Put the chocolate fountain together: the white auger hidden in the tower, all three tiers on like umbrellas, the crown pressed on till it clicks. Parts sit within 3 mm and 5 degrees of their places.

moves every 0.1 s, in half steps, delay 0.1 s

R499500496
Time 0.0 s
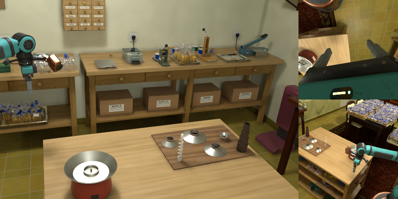C525 R361654593500600500458500591110

B500501499
B500504497
B500507494
B500511490
B500515487
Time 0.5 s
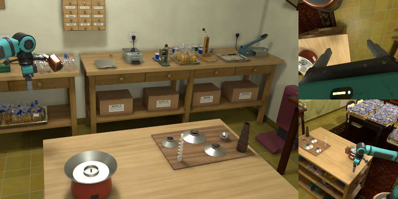C525 R362654594500600500459500591110

B499520483
B499523480
B500527477
B500530474
R500502498 B500534470
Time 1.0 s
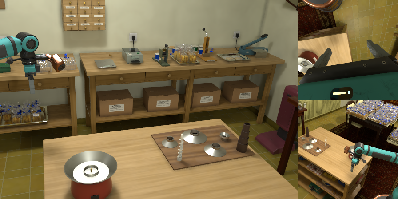C525 R365654597500600500466500594110

B500537467
B500541465
B500544462
B500548459
B501551456
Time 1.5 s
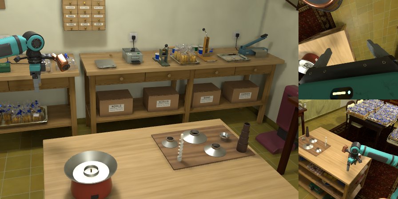C525 R371654603500600500479500598110

B501554453
B501556451
B501559449
B501561446
B501564444
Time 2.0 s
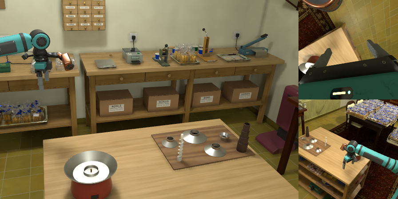C525 R379654609500600500496500600110

B502566442
B502568440
B501571439
B501573437
B502575436
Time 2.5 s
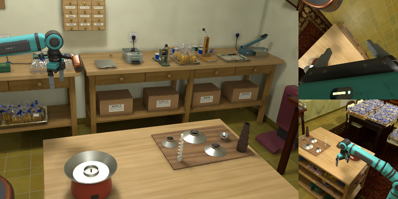C525 R392655615500600500518500598110

B503576434
B502577433
B502578432
B502579431
B503579431
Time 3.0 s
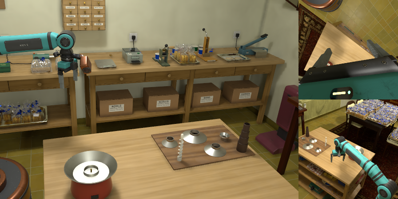C525 R407654618500600500541500591110

B503580430
B503581430
B503581430
B503581430
B503580430
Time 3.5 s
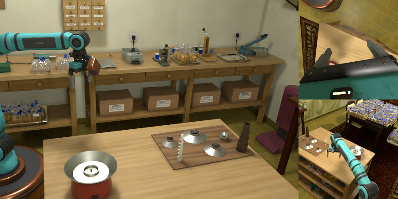C525 R424655617500600500562500578110

B502580430
B502580430
B502579431
B503578432
B503577433
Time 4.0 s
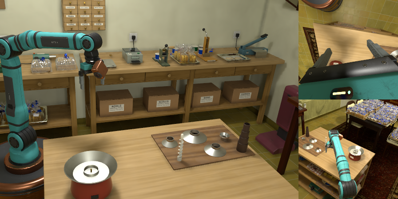C525 R438655612500600500580500560110

B502576434
B502574436
B502572437
B502571438
B502569440
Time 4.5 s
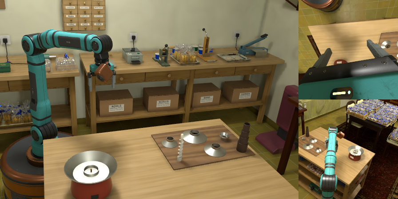C525 R451655604500600500591500540110

B501567442
B501564444
B501562446
B501559449
B501556451
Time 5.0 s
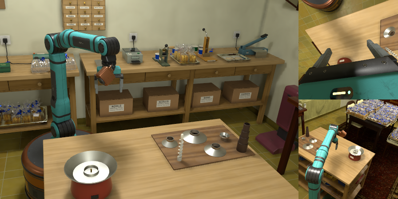C525 R460655596500600500598500522110

B501553453
B501551456
B500548459
B500545462
B500541464
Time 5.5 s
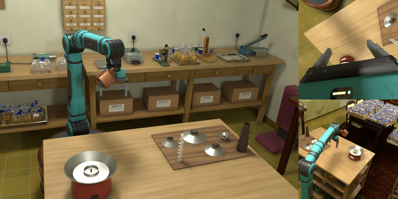C525 R466655588500600500600500506110

B500537467
B500534470
B500530474
B500527477
B500523480
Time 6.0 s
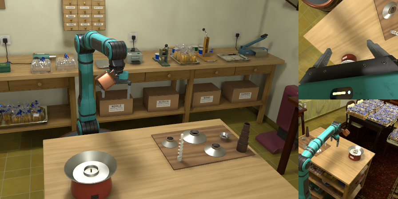C525 R469655582500600500600500496110

B499520483
B499515486
B500511490
B500508493
hold
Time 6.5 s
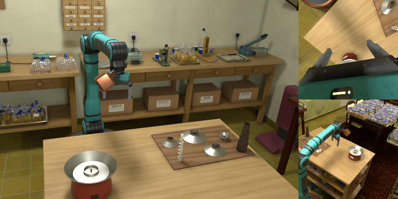C525 R470655579500600500600500491110

hold
hold
hold
hold
R520500497500496500500
R543504490500492500500
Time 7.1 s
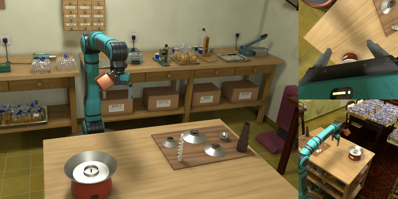C525 R470655579500600500600500491110

R574512482500486500500
R597518475500482500500
R614524470500478500500
R626532468500476498500
R630536467500476498500
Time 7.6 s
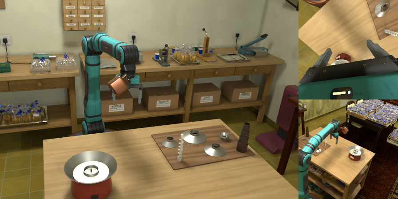C525 R487658575499600500600501502110

R630540467500476498500
R628540467500476498500
R628542467500476498500
R628544467500476498500
R626546468500476498500
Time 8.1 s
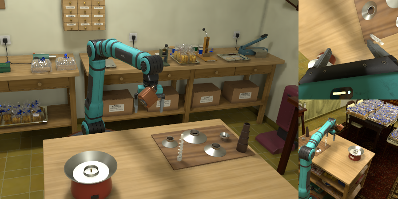C525 R514666567499600500598501520110

R626548468500476498500
R624548468500476498500
R616546470500478498500
R606542472500480498500
R585534477500484498500
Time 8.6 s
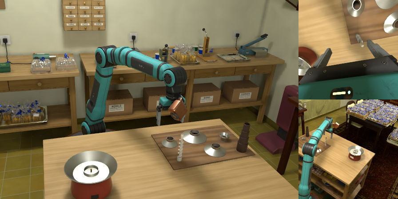C525 R539677561500600500593500536110

R562526485500488500500
R535514492
hold
R504498501
R500496502500500498500
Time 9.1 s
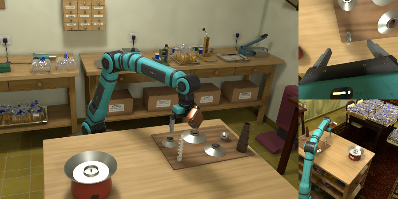C525 R550681558499600500591501542110

hold
hold
R497514503500500500460
R497532503500500500460
R497548503500500500460
R499552502500500500468
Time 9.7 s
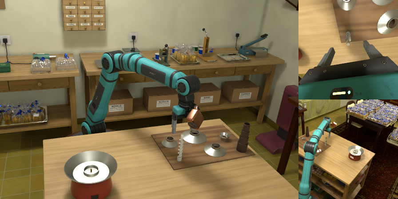C525 R550684558500600500591500542068

R499542502
R499530502
R499514502
hold
hold
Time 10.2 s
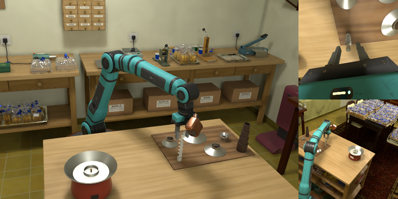C525 R550692558500600500591500542047

R499498502500500500460
R499498502500500500460
R499498502500500500460
R499496502500500500476
hold
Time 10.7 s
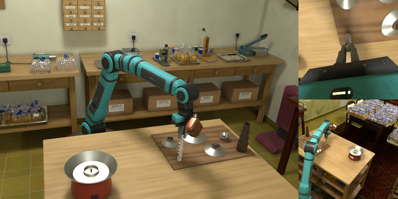C525 R550692558500600500591500542012

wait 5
R497494503
R495494505
hold
hold
R497496503500500500500
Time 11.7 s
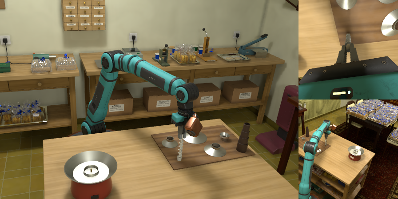C525 R550692558500600500591500542012

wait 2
R499474502
R494452499
R472432488500498500500
R444426474
R414428457500496500500
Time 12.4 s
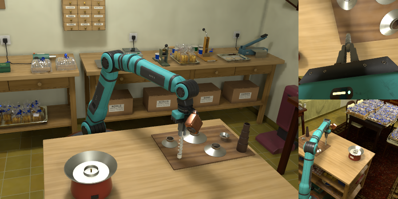C525 R548685557500600500591500543012

R394432445500496500500
R383438440500494500500
R378442437500494500500
R374444438500494502500
R373446436499494502500
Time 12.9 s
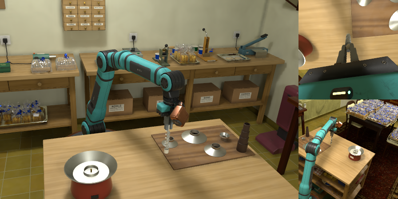C525 R526672545501600500589499546012

R373448436499494502500
R373452434498494500500
R373454434500494500500
R371458434500494500500
R371462434500492502500
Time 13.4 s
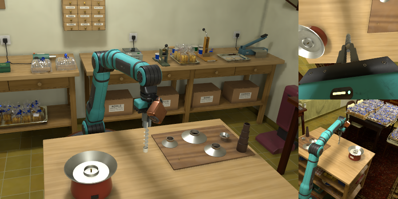C525 R501663531501600500587499549012

R369464435
R369470433499494502500
R369476433498494500500
R369486433500492500500
R369494433500492500500
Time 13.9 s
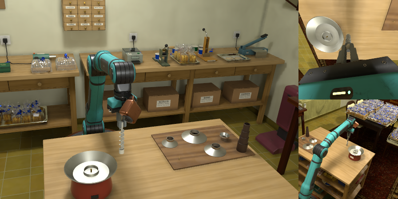C525 R475657517500600500584500553012

R376510437
R387522443498496500500
R414532459498496500500
R442534473
R468526487
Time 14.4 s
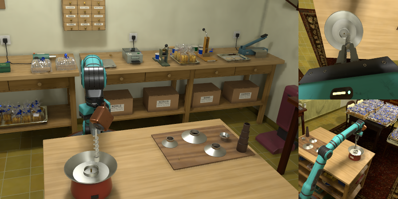C525 R453660505501600500582499557012

hold
hold
hold
hold
R500508500502500501500
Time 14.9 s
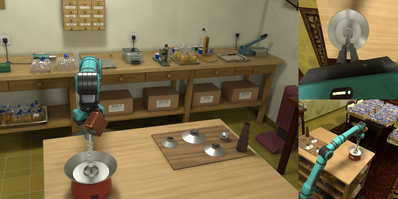C525 R450663504500600500582500557012

R501518498505500503500
R501526498
R500526500
R499522502
R499518504
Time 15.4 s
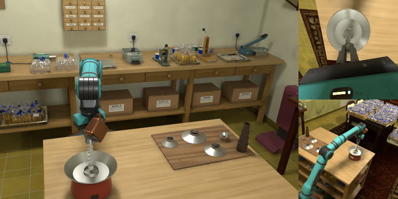C525 R450668503499600502582500557012

R499520502
R499518502
R499512502
hold
hold
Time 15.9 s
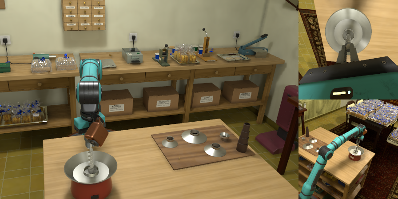C525 R450672503499600502582500557012

hold
hold
R499498502500500500519
hold
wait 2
R499486502
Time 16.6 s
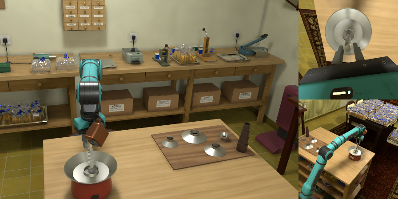C525 R450672503499600502582500557031

R499464502
R503444503500500500536
R513434509498500499500
R538440520498498499500
R568456533495498497500
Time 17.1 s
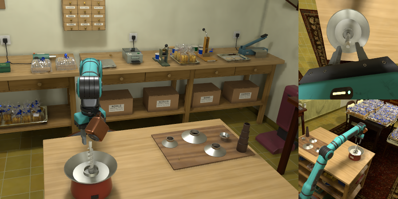C525 R452664504499600501582500557064

R597472544495496495500
R617484552493496496500
R627492558492496494500
R631498559492496494500
R632498561492498494500
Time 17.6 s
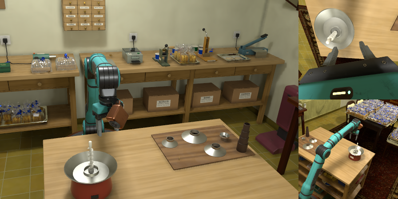C525 R473659513501600497581501559067

R631500559492498494500
R632500561492496494500
R632500561492496492500
R632502561494496491500
R631502559492496492500
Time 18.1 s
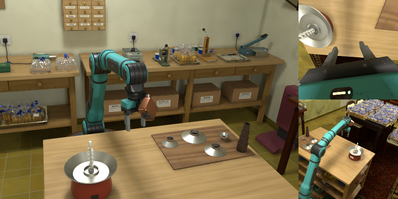C525 R500660525506600492579501561067

R631502559492496494500
R631504559492496494500
R632502561492496494500
R632504561494496493500
R632504561494496491500
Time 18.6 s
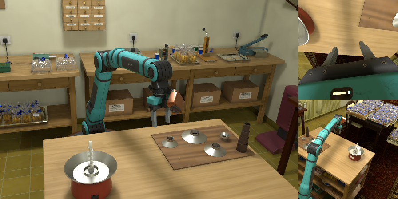C525 R527661536510599487578501563067

R631506559494498491500
R631506559492498492500
R632506561492496494500
R634506560492496494500
R632506561494496493500
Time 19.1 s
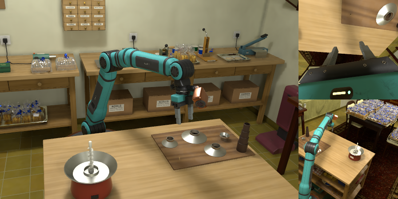C525 R554663548514597482576501565067

R631508559494496491500
R631508559494496491500
R632510561492496492500
R632510561492496492500
R632512561492496494500
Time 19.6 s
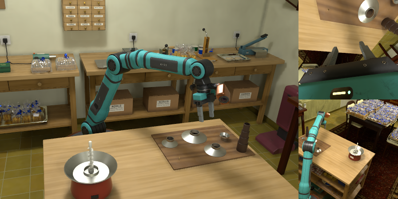C525 R582665560520595478575500567067

R631514559494496493500
R631514559494496493500
R632516561494496491500
R632518561494496491500
R630520559494496491500
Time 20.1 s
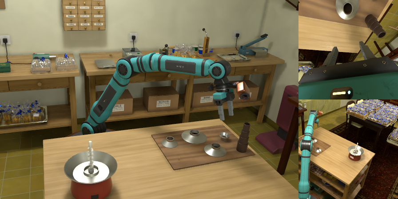C525 R609669572524593474573500569067

R625526556494496493500
R618528554494496493500
R597530544495498495500
R570530535495498495500
R543524523
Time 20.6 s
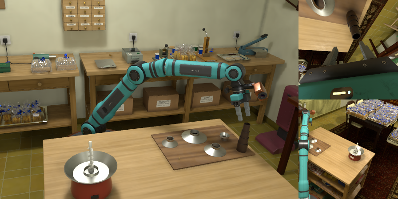C525 R633675582529591471571500570067

R519514512
hold
hold
hold
R499516504
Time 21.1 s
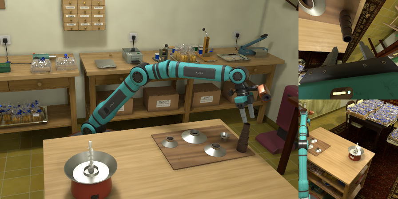C525 R637678584530591470571500571067

R499534504
R499550504
R499554504
R499546502
R499534502
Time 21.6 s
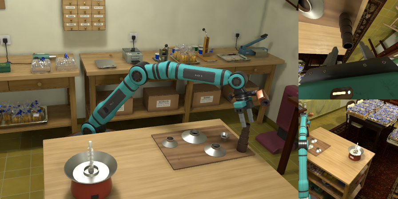C525 R637687584530591470571500571067

hold
hold
hold
R499496502500500500460
R499496502500500500460
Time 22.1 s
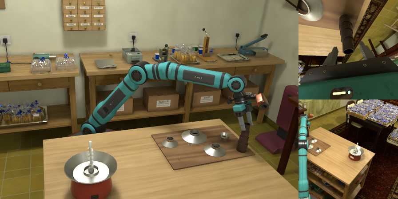C525 R637689584530591470571500571061

R499498502500500500460
R499496502500500500460
hold
hold
hold
hold
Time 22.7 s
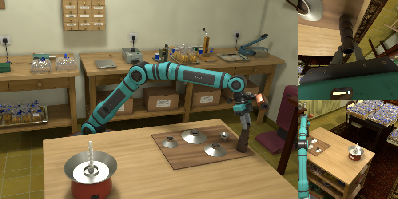C525 R637689584530591470571500571032

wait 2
R494474501
R487450499
R467422490
R443406479
R418400468
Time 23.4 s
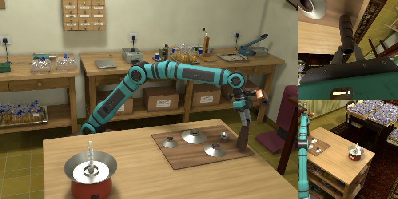C525 R634680583530591470571500571032

R402404460
R390412454
R383420452
R379426451
R377430450
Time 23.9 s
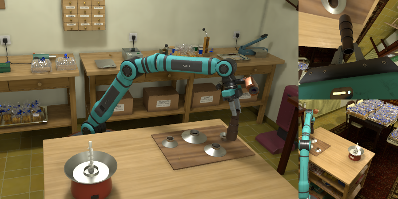C525 R612663573530591470571500571032

R377436450
R374440448
R372442449
R372442449
R370444449
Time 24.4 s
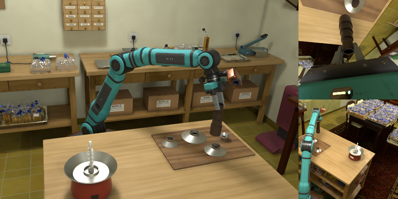C525 R587651562530591470571500571032

R370448447
R370448447
R370452447
R370452447
R370456447
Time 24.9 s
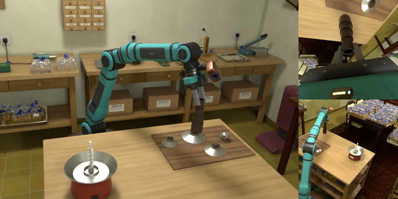C525 R561642551530591470571500571032

R368456448
R368458448
R368460446
R368462446
R366462446
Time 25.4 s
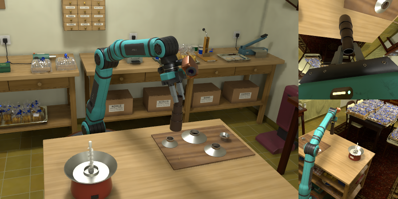C525 R535634539530591470571500571032

R366464446
R366466446
R365468444
R365470444
R365472444
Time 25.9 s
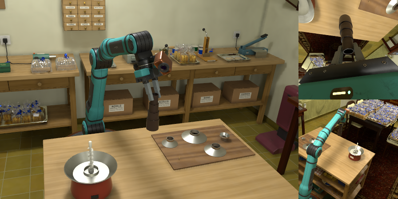C525 R508628527530591470571500571032

R366474446
R366478446
R363480445
R363484445
R363488445
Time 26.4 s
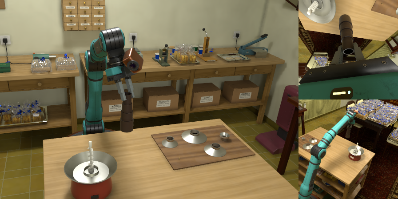C525 R480624515530591470571500571032

R366492446
R372498449
R382506452
R407514463
R434520475
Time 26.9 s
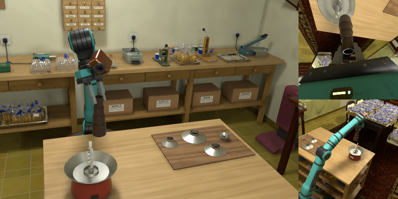C525 R456625504530591470571500571032

R464516488
R483506498
hold
hold
hold
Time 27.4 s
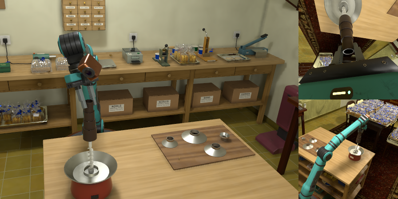C525 R451627502530591470571500571032

hold
R499514502
R499530504498500499500
R499548504
R499556504
R499562502
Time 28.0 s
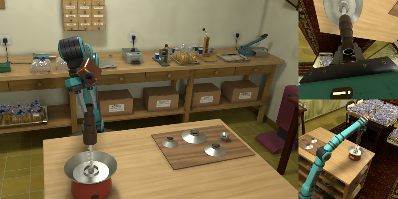C525 R451634503530590469571500571032

R499564502
R499570502
R499576504
R499580504
R499582504
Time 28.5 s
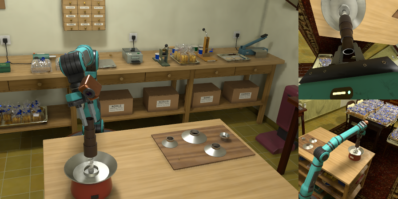C525 R451649503530590469571500571032

R499578502
R499568502
R499552502
R499538504
R499530504
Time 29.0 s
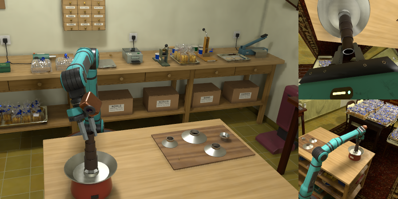C525 R451663503530590469571500571032

R499524502
R499522502
R499520502
R499514502
hold
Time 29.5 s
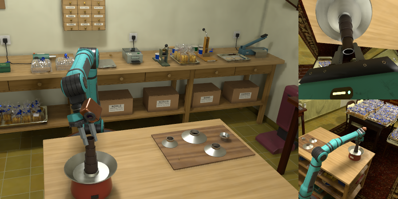C525 R451668503530590469571500571032

hold
hold
R499498502500500500519
hold
hold
hold
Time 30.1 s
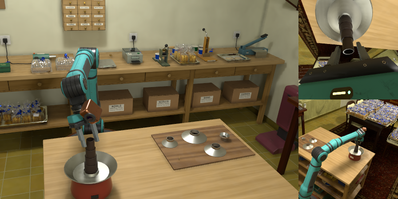C525 R451669503530590469571500571051

R499494502
R499474502
R501452504500500500537
R513436513498500499500
R529436528
R558448552497500497500
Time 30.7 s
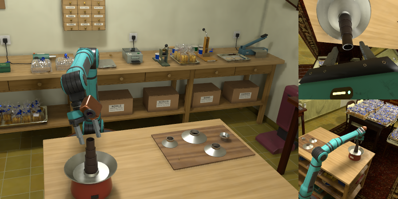C525 R452662503530590469571500571088

R581466573497500497500
R602486589495500495500
R610500597495500495500
R613512600494500493500
R610518599
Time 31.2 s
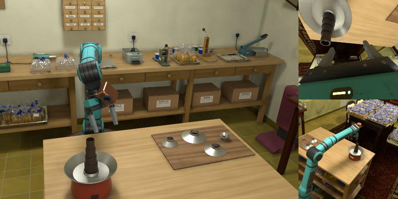C525 R470658519533588466571501570088

R610524599494500493500
R610528597
R610532597494500493500
R608536597
R607540595496498493500
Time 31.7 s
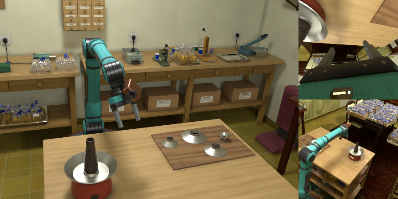C525 R493664538536586463571501570088

R605540596497498495500
R605542596494498493500
R605542596494500493500
R605546596
R605546594497500495500
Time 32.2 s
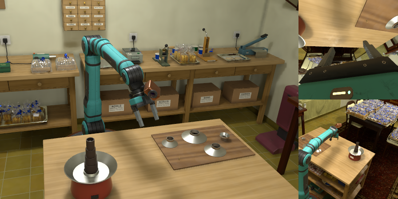C525 R515673557539583460571501570088

R607548594497500495500
R605550594494500493500
R605550594
R603550594494498493500
R605552592
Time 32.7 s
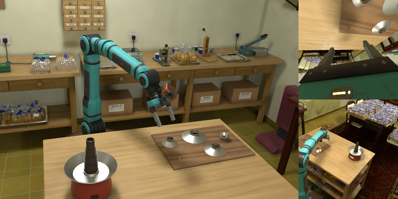C525 R536683576541580457571501570088

R603552593497498495500
R605552592497498495500
R603554593496500493500
R603554593496500493500
R602556591496500493500
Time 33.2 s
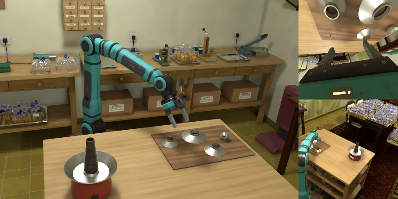C525 R558694594544577454571501570088

R597558586497498495500
R589556577497498495500
R566550562
R546542545
R525526525500500498500
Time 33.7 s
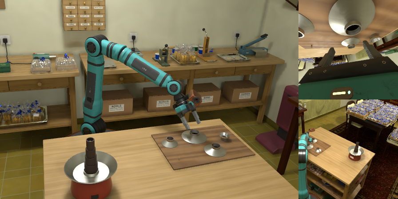C525 R576706610547575453571500570088

hold
hold
hold
hold
R499510502
R497524503
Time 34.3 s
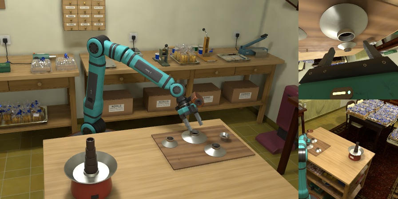C525 R578709612547574453571500570088

R497536503
R497536503498500500483
R498528500
R499518502
R499510502
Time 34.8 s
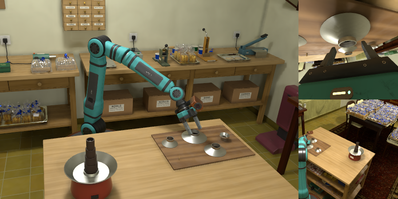C525 R578716612547574452571500570071

hold
hold
R498498500500500500460
R498496500500500500460
R498496500500500500460
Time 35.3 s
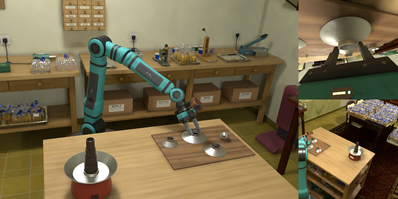C525 R578717612547574452571500570054

R499496502500500500490
R499496502500500500490
R499496502500500500490
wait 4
R496476501
R493452498
R481420488
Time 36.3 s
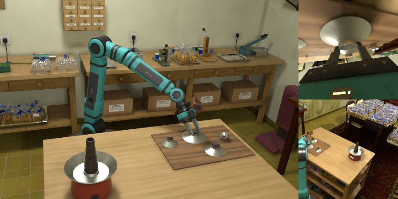C525 R578716612547574452571500570054

R468398477
R451388460
R438388449
R425394438
R418402433
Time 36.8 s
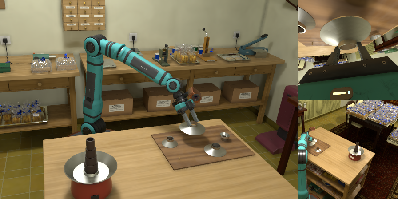C525 R570696605547575453571500570054

R411410429
R410416425
R406420424
R405424422
R403428421
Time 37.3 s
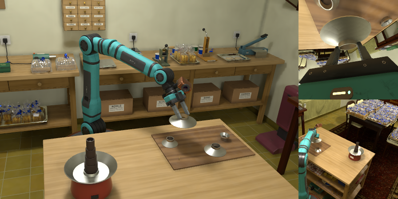C525 R552679589547575453571500571054

R400434419
R398436418
R397440416
R397442414
R397446414
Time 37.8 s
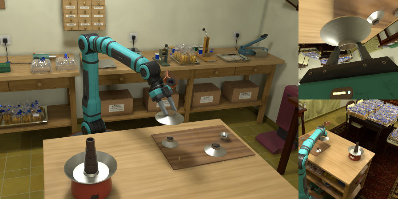C525 R532666572547574453571500571054

R397448414
R395452414
R394454412
R393458413
R392460411
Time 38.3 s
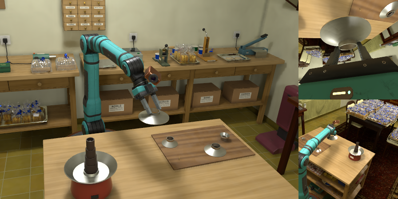C525 R511657554547574453571500571054

R392462411
R392466411
R392470411
R390474411
R390476409
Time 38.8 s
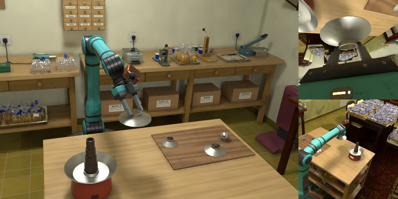C525 R490650535547574453571500571054

R390482409
R390486409
R390492409
R392498409
R397508416
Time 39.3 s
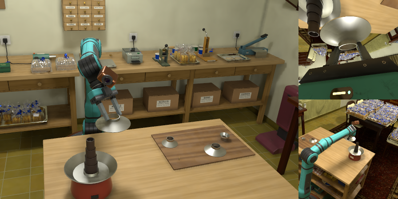C525 R468647516547574453571500571054

R407516424
R429524443
R452526462
R473520482
hold
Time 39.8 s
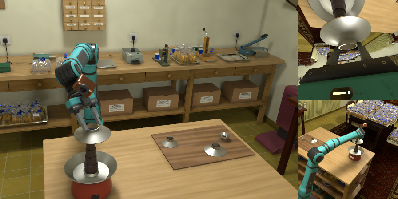C525 R452652503547574453571500570054

R496502499
hold
hold
hold
R500516502
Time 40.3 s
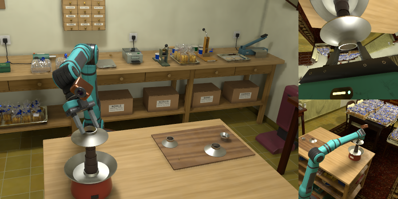C525 R451653502547574452571500570054

R500536502
R500558502
R499572504
R499578504
R499578504
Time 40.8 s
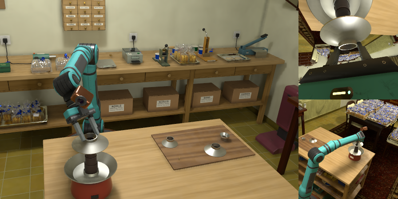C525 R452664502547574452571500570054

R499572502
R499562502
R499548502
R499536502
R500532502
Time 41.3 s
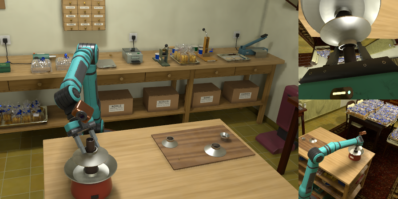C525 R451677502547574452571500570054

R500532502
R500536502
R499538502
R499532502
R499524502
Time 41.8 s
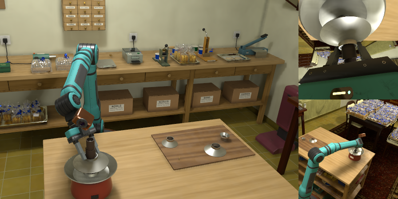C525 R452685502547574452571500570054

R499514502
hold
hold
hold
R500496502500500500519
hold
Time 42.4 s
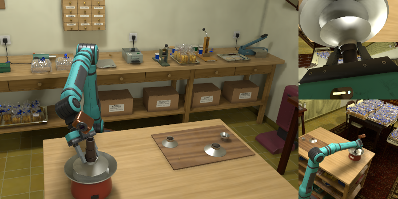C525 R451687502547574452571500570054

hold
hold
R499494502
R499476502
R499448502
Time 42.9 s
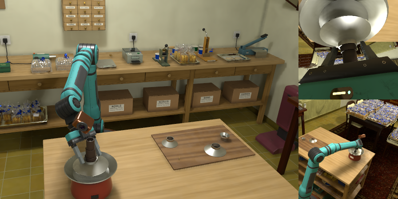C525 R451686502547574452571500570073

R500414502
R500388502
R500376502
R503380505500500500509
R522402515502500501500
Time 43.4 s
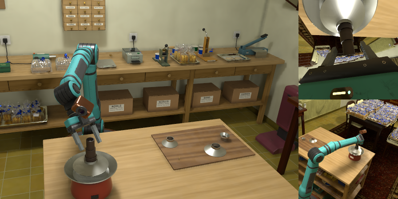C525 R452666502547575453571500570073

R550428527505500503500
R583458544508500506500
R609480558511500510500
R621498567511500512500
R628512570512500514500
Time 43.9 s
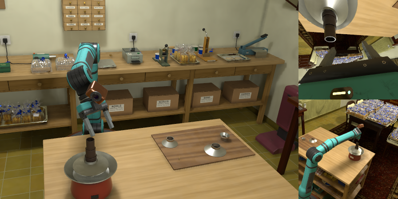C525 R468657511543579457571500570082

R628522570512498514500
R628528568513498511500
R626532568513500511500
R624536569513500511500
R624538569513500511500
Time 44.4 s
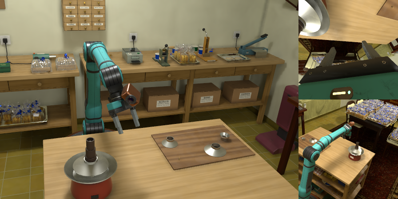C525 R494664524535586464571500570082

R624540569513500511500
R624542569513500511500
R624544569513500511500
R621546567513500511500
R621548567513498511500
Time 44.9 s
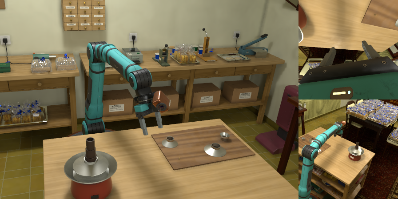C525 R519673538527592472571500570082

R621550567513498511500
R621548567513500511500
R621550567513500511500
R621550565513500511500
R619550568513500511500
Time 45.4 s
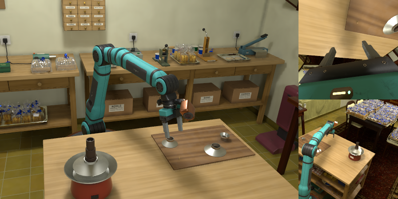C525 R544683551519596480571500570082

R619550568513500511500
R619550568513500511500
R621550567513498511500
R621550567513498511500
R621550565511500512500
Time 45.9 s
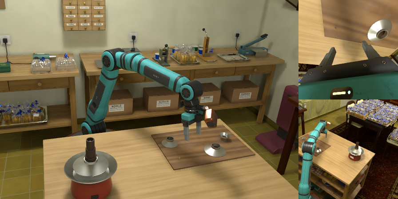C525 R569694564510599489571500571082

R619550566511500512500
R619550566513500511500
R614548563513500509500
R602548558511500510500
R579542547508500506500
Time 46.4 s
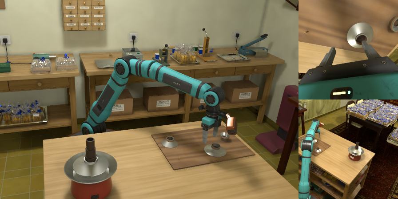C525 R593705577502600497571501570082

R555536532505500505500
R529522520
R511510510
hold
hold
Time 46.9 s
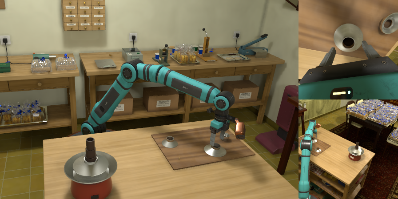C525 R600710581500600499571501570082

hold
R499510502
R499524502
R499534502
R499534502500500500482
R499528502
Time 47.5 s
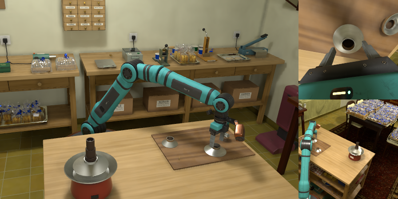C525 R600715581500600500571500571082

R499520502
hold
hold
hold
R498496500500500500460
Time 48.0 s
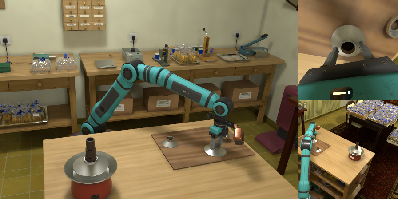C525 R600718581500600500571500570064

R498496500500500500460
R498496500500500500460
R499496502500500498490
R499496502500500498490
R499498502500500500490
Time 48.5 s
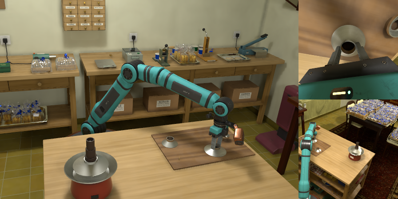C525 R600718581500600500571500570047

R499498502500500500500
hold
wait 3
R489478497
R477458489
R449434477
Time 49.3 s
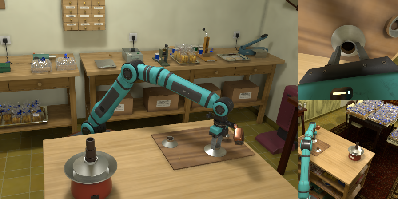C525 R600717581500600500571500571047

R426420466
R405416455
R395414449
R388418445
R385420443
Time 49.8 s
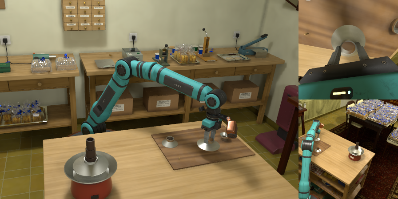C525 R584702573500600500571500571047

R384422444
R384424444
R384426444
R383426442
R381428442
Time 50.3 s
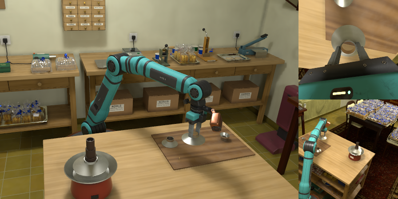C525 R560687560500600500571500571047

R381428442
R381430442
R381430440
R379434441
R379436441
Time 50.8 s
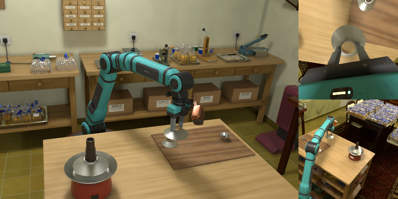C525 R537673548500600500571500571047

R377436441
R377440441
R376442439
R374444440
R374446438
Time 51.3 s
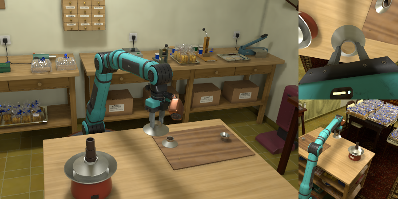C525 R512662535500600500571500570047

R372450438
R372456438
R371460436
R371464436
R370470437
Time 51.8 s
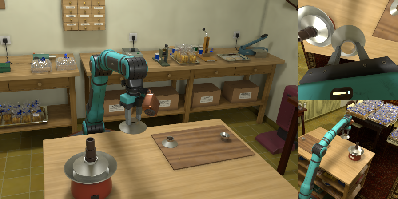C525 R486653522500600500571500571047

R367478435
R368488437
R374498440
R386512445
R412522460
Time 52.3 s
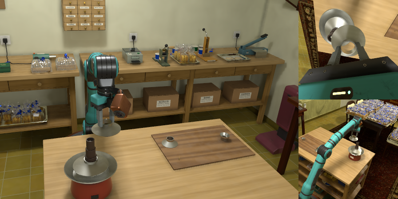C525 R460650508500600500571500571047

R440526471
R466520488
R485510496
hold
hold
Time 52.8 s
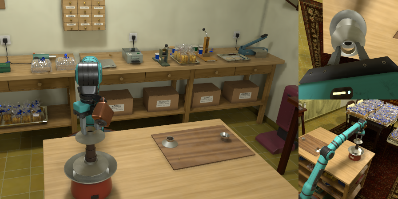C525 R451654503500600500571500571047

hold
R499514502
R499534502
R499554504
R499566502
R499564502
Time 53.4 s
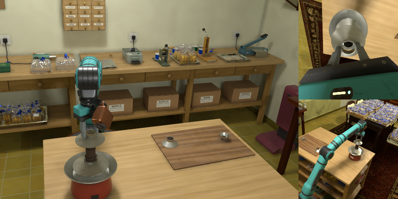C525 R451661503500600500571500570047

R499556502
R499540502
R499530504
R499528502
R499532502
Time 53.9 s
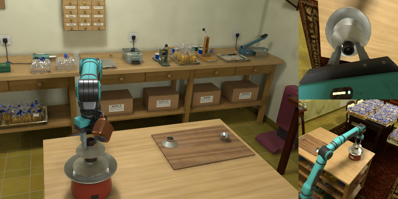C525 R451671503500600500571500570047

R499536502
R499536502
R499530502
R499522502
R497512503
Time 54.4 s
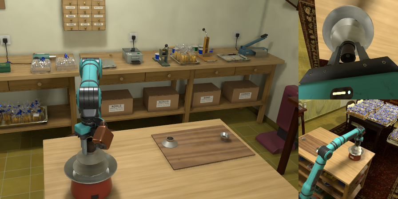C525 R451678503500600500571500570047

hold
hold
R499498502
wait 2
R499498502500500500519
hold
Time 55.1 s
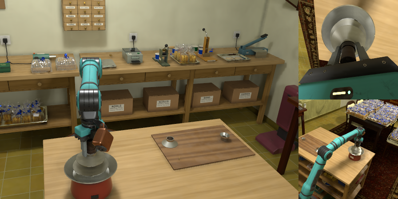C525 R451680503500600500571500571050

hold
hold
R499484502
R499462502
R499432502
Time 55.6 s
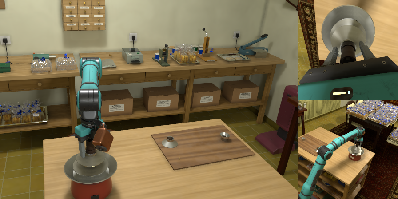C525 R451678503500600500571500570066

R499406502
R504398509500500500509
R517406521
R539430542
R566456568
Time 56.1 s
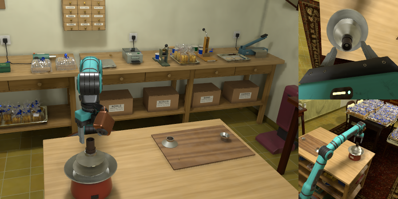C525 R453661506500600500571500570075

R586482590
R599504602
R602520605
R601530603
R599538604
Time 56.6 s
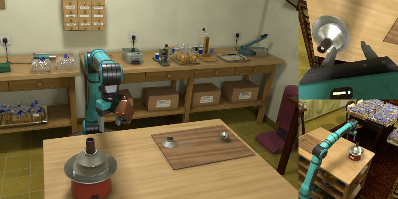C525 R472661525499600500571501570075

R599544602
R597548602
R596552600
R594554599
R594556599
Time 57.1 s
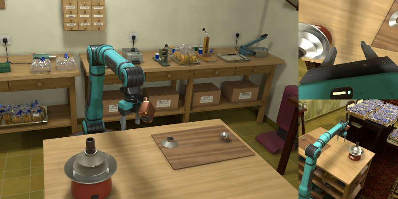C525 R492672545499600500571501571075

R594558599
R595560596
R593562597
R593564597
R593566597
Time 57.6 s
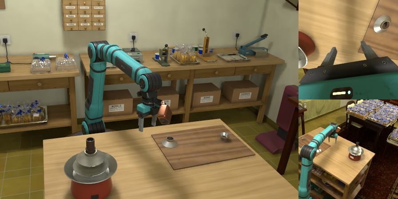C525 R512685564499600500571501571075

R593566595
R591568595
R590568593
R588568590
R582568585
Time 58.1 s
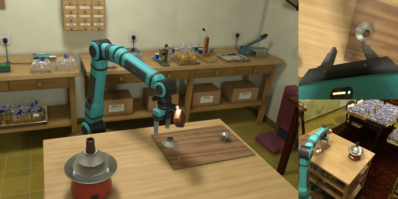C525 R531699583499600500571501571075

R568564570
R548556552
R528540532
hold
hold
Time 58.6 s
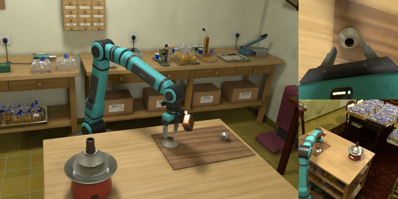C525 R541710593499600500571501571075

hold
R499498502
hold
R499500502
R499510502
R499522502
R499532502
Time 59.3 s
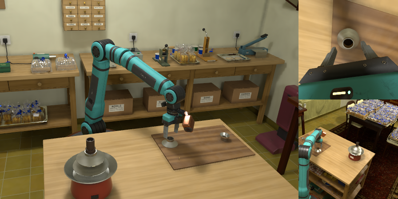C525 R541711594500600500571500571075

R499534502500500500482
R499528502
R498520500
hold
hold
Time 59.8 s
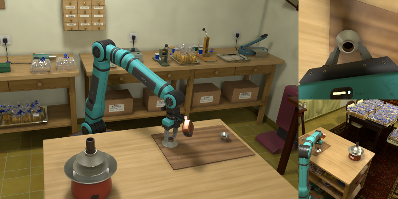C525 R541718594500600500571500571057

R499498502
R499496502500500498460
R499496502500500498460
R499496502500500500460
R499498502500500500490
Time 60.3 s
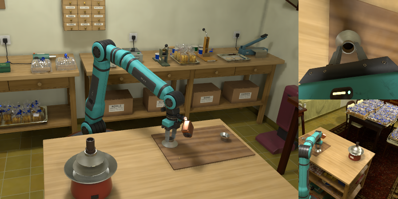C525 R541718594500600500571500571040

R499498502500500500490
R499496502500500500490
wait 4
R491478496
R482456486
R463430468
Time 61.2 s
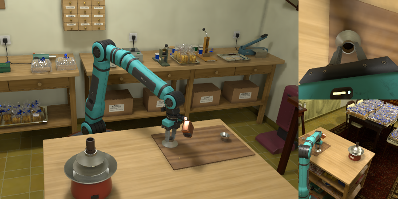C525 R540717593500600500571500571040

R447414451
R433406436
R422404426
R417406421
R415406420
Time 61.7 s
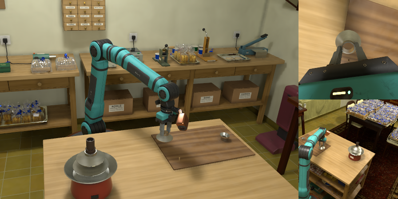C525 R529700582500600500571499570040

R414408418
R414410418
R412414416
R412416416
R410416417
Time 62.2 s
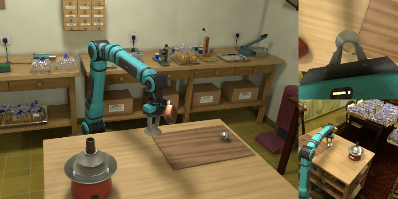C525 R512682565500600500571499571040

R409416415
R407420413
R407424411
R407426411
R405428412
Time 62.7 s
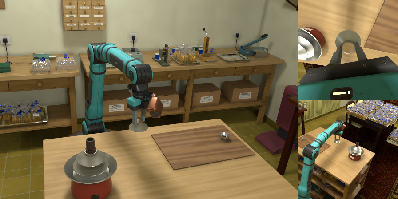C525 R494666546500600500571500570040

R404434410
R402438408
R401444405
R398450403
R396462402
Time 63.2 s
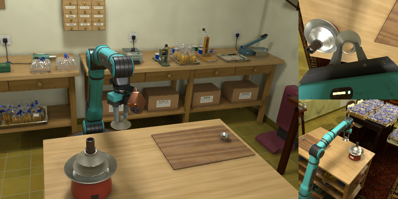C525 R474653527500600500571500571040

R396472402
R401490407
R409506415
R429522437
R451528458
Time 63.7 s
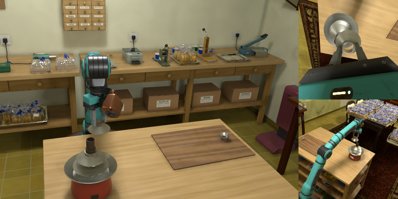C525 R455650507500600500571500571040

R474520479
R488510493
hold
hold
hold
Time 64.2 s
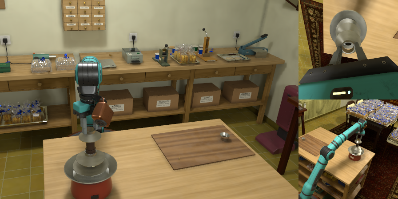C525 R450654503500600500571500571040

hold
R500512502
R500526502
R500534502
R499532504
R499528502
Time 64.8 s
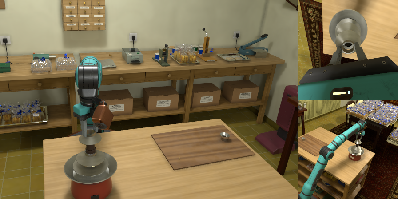C525 R451658503500600500571500570040

R499528502
R499530502
R499534502
R497534503
R497534503
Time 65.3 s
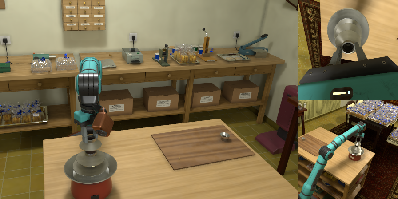C525 R451665503500600500571500571040

R497528503
R499522502
R499512502
hold
hold
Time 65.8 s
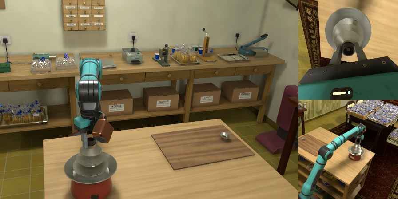C525 R451671503500600500571500571040

R499498502
hold
hold
R499498502500500500519
hold
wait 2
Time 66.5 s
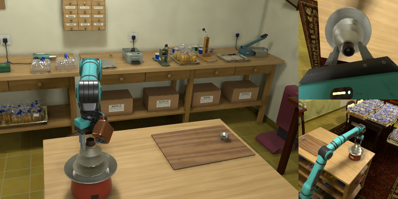C525 R451671503500600500571500571059

R499486502
R499464502
R503442505
R513430513
R538434528500500498529
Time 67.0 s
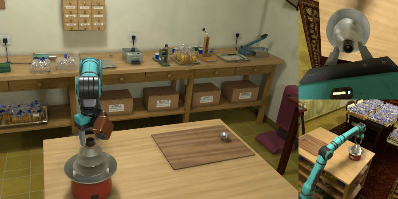C525 R451664504500600500571500570059

R569446545
R595464561
R610482572
R618498579
R620506580500500500500
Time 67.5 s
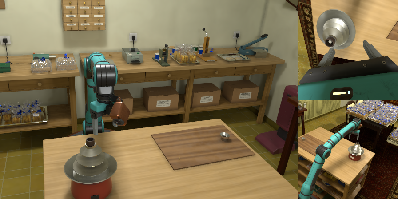C525 R469658515500600500571500570088

R620514580
R620520580
R620526578
R620528578
R618530579
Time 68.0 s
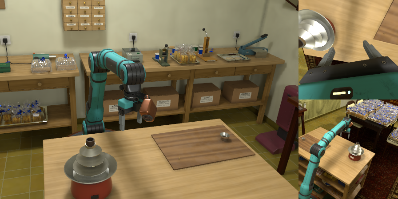C525 R494662531500600500571500570088

R618534579
R618536579
R617538577
R617542577
R615542577
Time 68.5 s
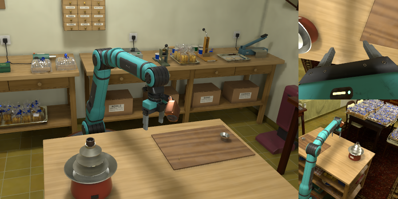C525 R519670546500600500571500570088

R615542577
R615542577
R617544575
R615546575
R615546575
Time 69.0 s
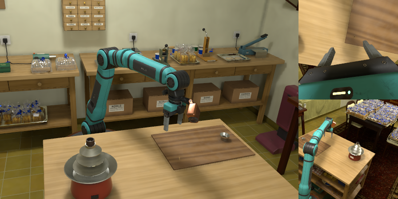C525 R543680561500600500571500571088

R615546577
R615544577
R615544577
R615544575
R617546575
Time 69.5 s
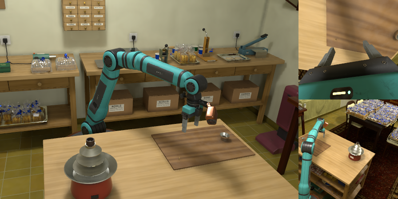C525 R566690577500600500571500570088

R617546575
R615544577
R615542577
R615540577
R617540577
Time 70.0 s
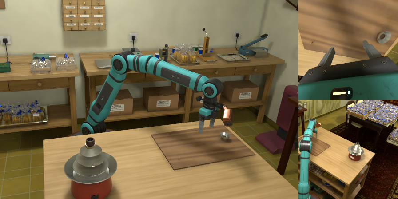C525 R590699592500600500571500570088

R617540577
R615540575
R606538571
R589534561
R567532546
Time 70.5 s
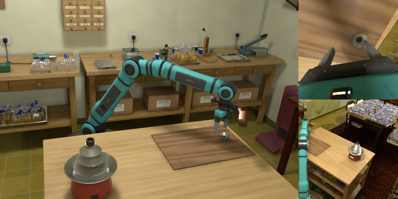C525 R613708606500600500571500570088

R542524529
R520514516
hold
hold
hold
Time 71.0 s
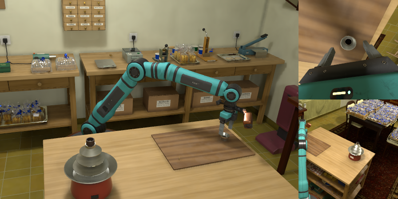C525 R618711610500600500571500570088

hold
R499512502
R499528502
R499540502
R499544502
R498534500
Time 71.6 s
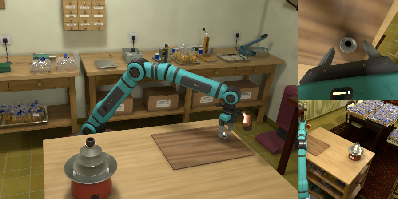C525 R619717610500600500571500570088

R498524500
R498512500
R499504502
hold
R499496502500500500460
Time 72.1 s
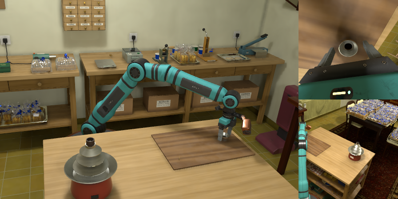C525 R619721610500600500571500570088

R499496502500500500460
R499496502500500500460
R499496502498500500460
R499496502498500500490
R499496502500500500490
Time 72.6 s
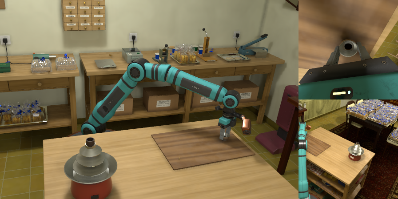C525 R619720610500600500571500570052

R498498500500500500490
hold
hold
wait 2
R486480495
R472464484
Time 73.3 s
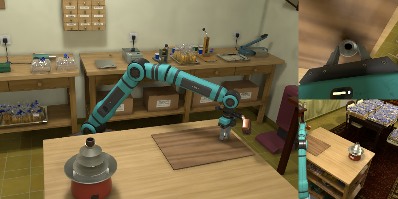C525 R618720610500600500571500570052

R443446468
R418440452
R397440439
R387442433
R382444430
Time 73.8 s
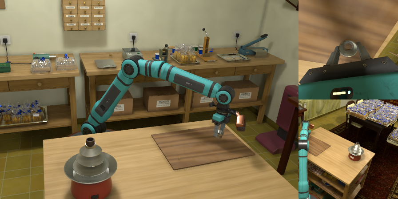C525 R603710600500600500571500570052

R382442430
R382444430
R382442428
R380442428
R380442428
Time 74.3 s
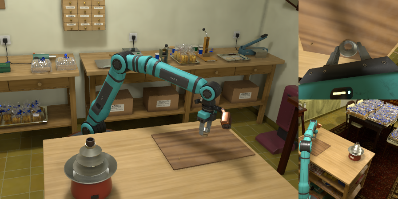C525 R579699585500600500571500570052

R380440430
R382442430
R382442430
R382442428
R382442428
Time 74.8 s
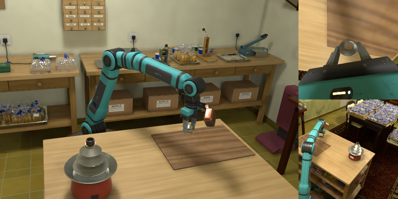C525 R555688570500600500571500570052

R380440428
R380440430
R380442430
R382444428
R382444428
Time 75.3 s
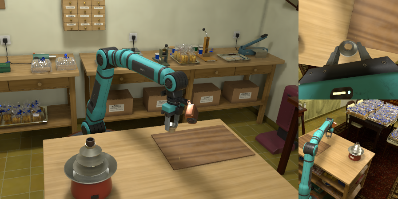C525 R531676554500600500571500570052

R380444428
R380446428
R378448429
R380450428
R378450429
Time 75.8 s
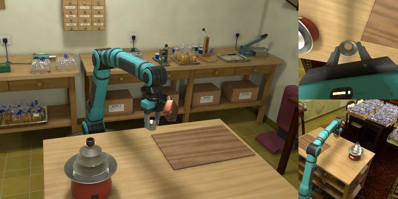C525 R507666539500600500571500570052

R378452429
R377454427
R377458427
R377462425
R375466425
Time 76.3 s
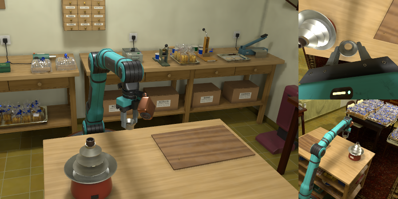C525 R483657524500600500571500570052

R373470426
R375478425
R380488430
R389500434
R412510451
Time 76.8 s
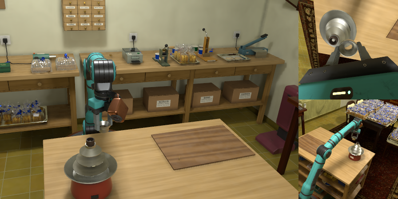C525 R458654508500600500571500570052

R438518466
R465514484
hold
R494500499
hold
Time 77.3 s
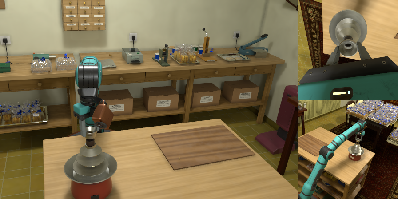C525 R451656503500600500571500570052

hold
R499508502
R499518502
R499522502
R499520502
R499514502
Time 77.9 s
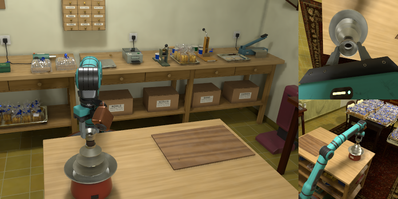C525 R450659503500600500571500570052

R499512502
R499512502
R499514502
R499512502
R499512502
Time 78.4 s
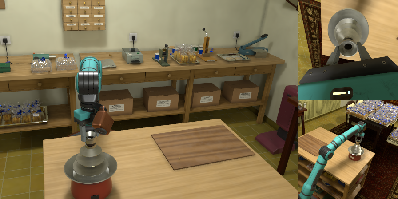C525 R451663503500600500571500570052

hold
hold
hold
R499504502
R499500502500500500520
R499498502
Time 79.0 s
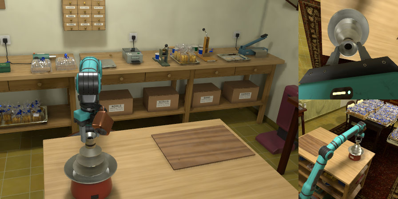C525 R450663503500600500571500571053

hold
hold
R499492502
R499478502
R499458502500500500538
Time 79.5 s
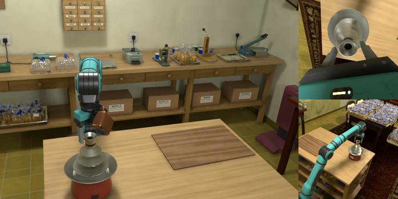C525 R451663503500600500571501571072

R498432511
R497412521
R492406545
R488410569
R485426584
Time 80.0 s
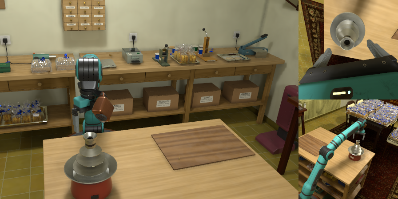C525 R450647509500600500571501571110

R486444588
R487466575
R489480558
R492488537
hold
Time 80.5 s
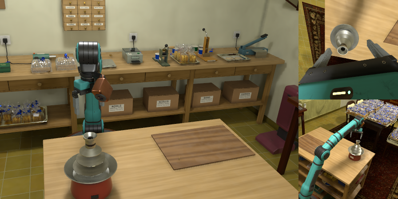C525 R448640522500600500571501571110

hold
hold
hold
hold
hold
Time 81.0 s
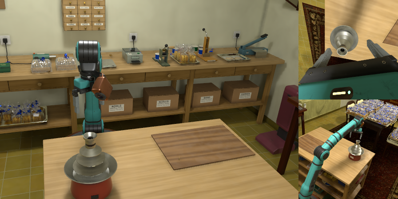C525 R448640523500600500571501571110

hold
hold
hold
hold
hold
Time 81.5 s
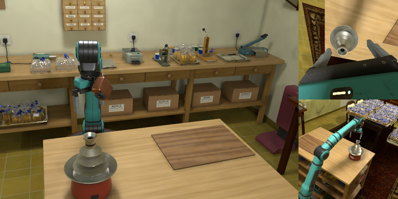C525 R448639523500600500571501571110

done
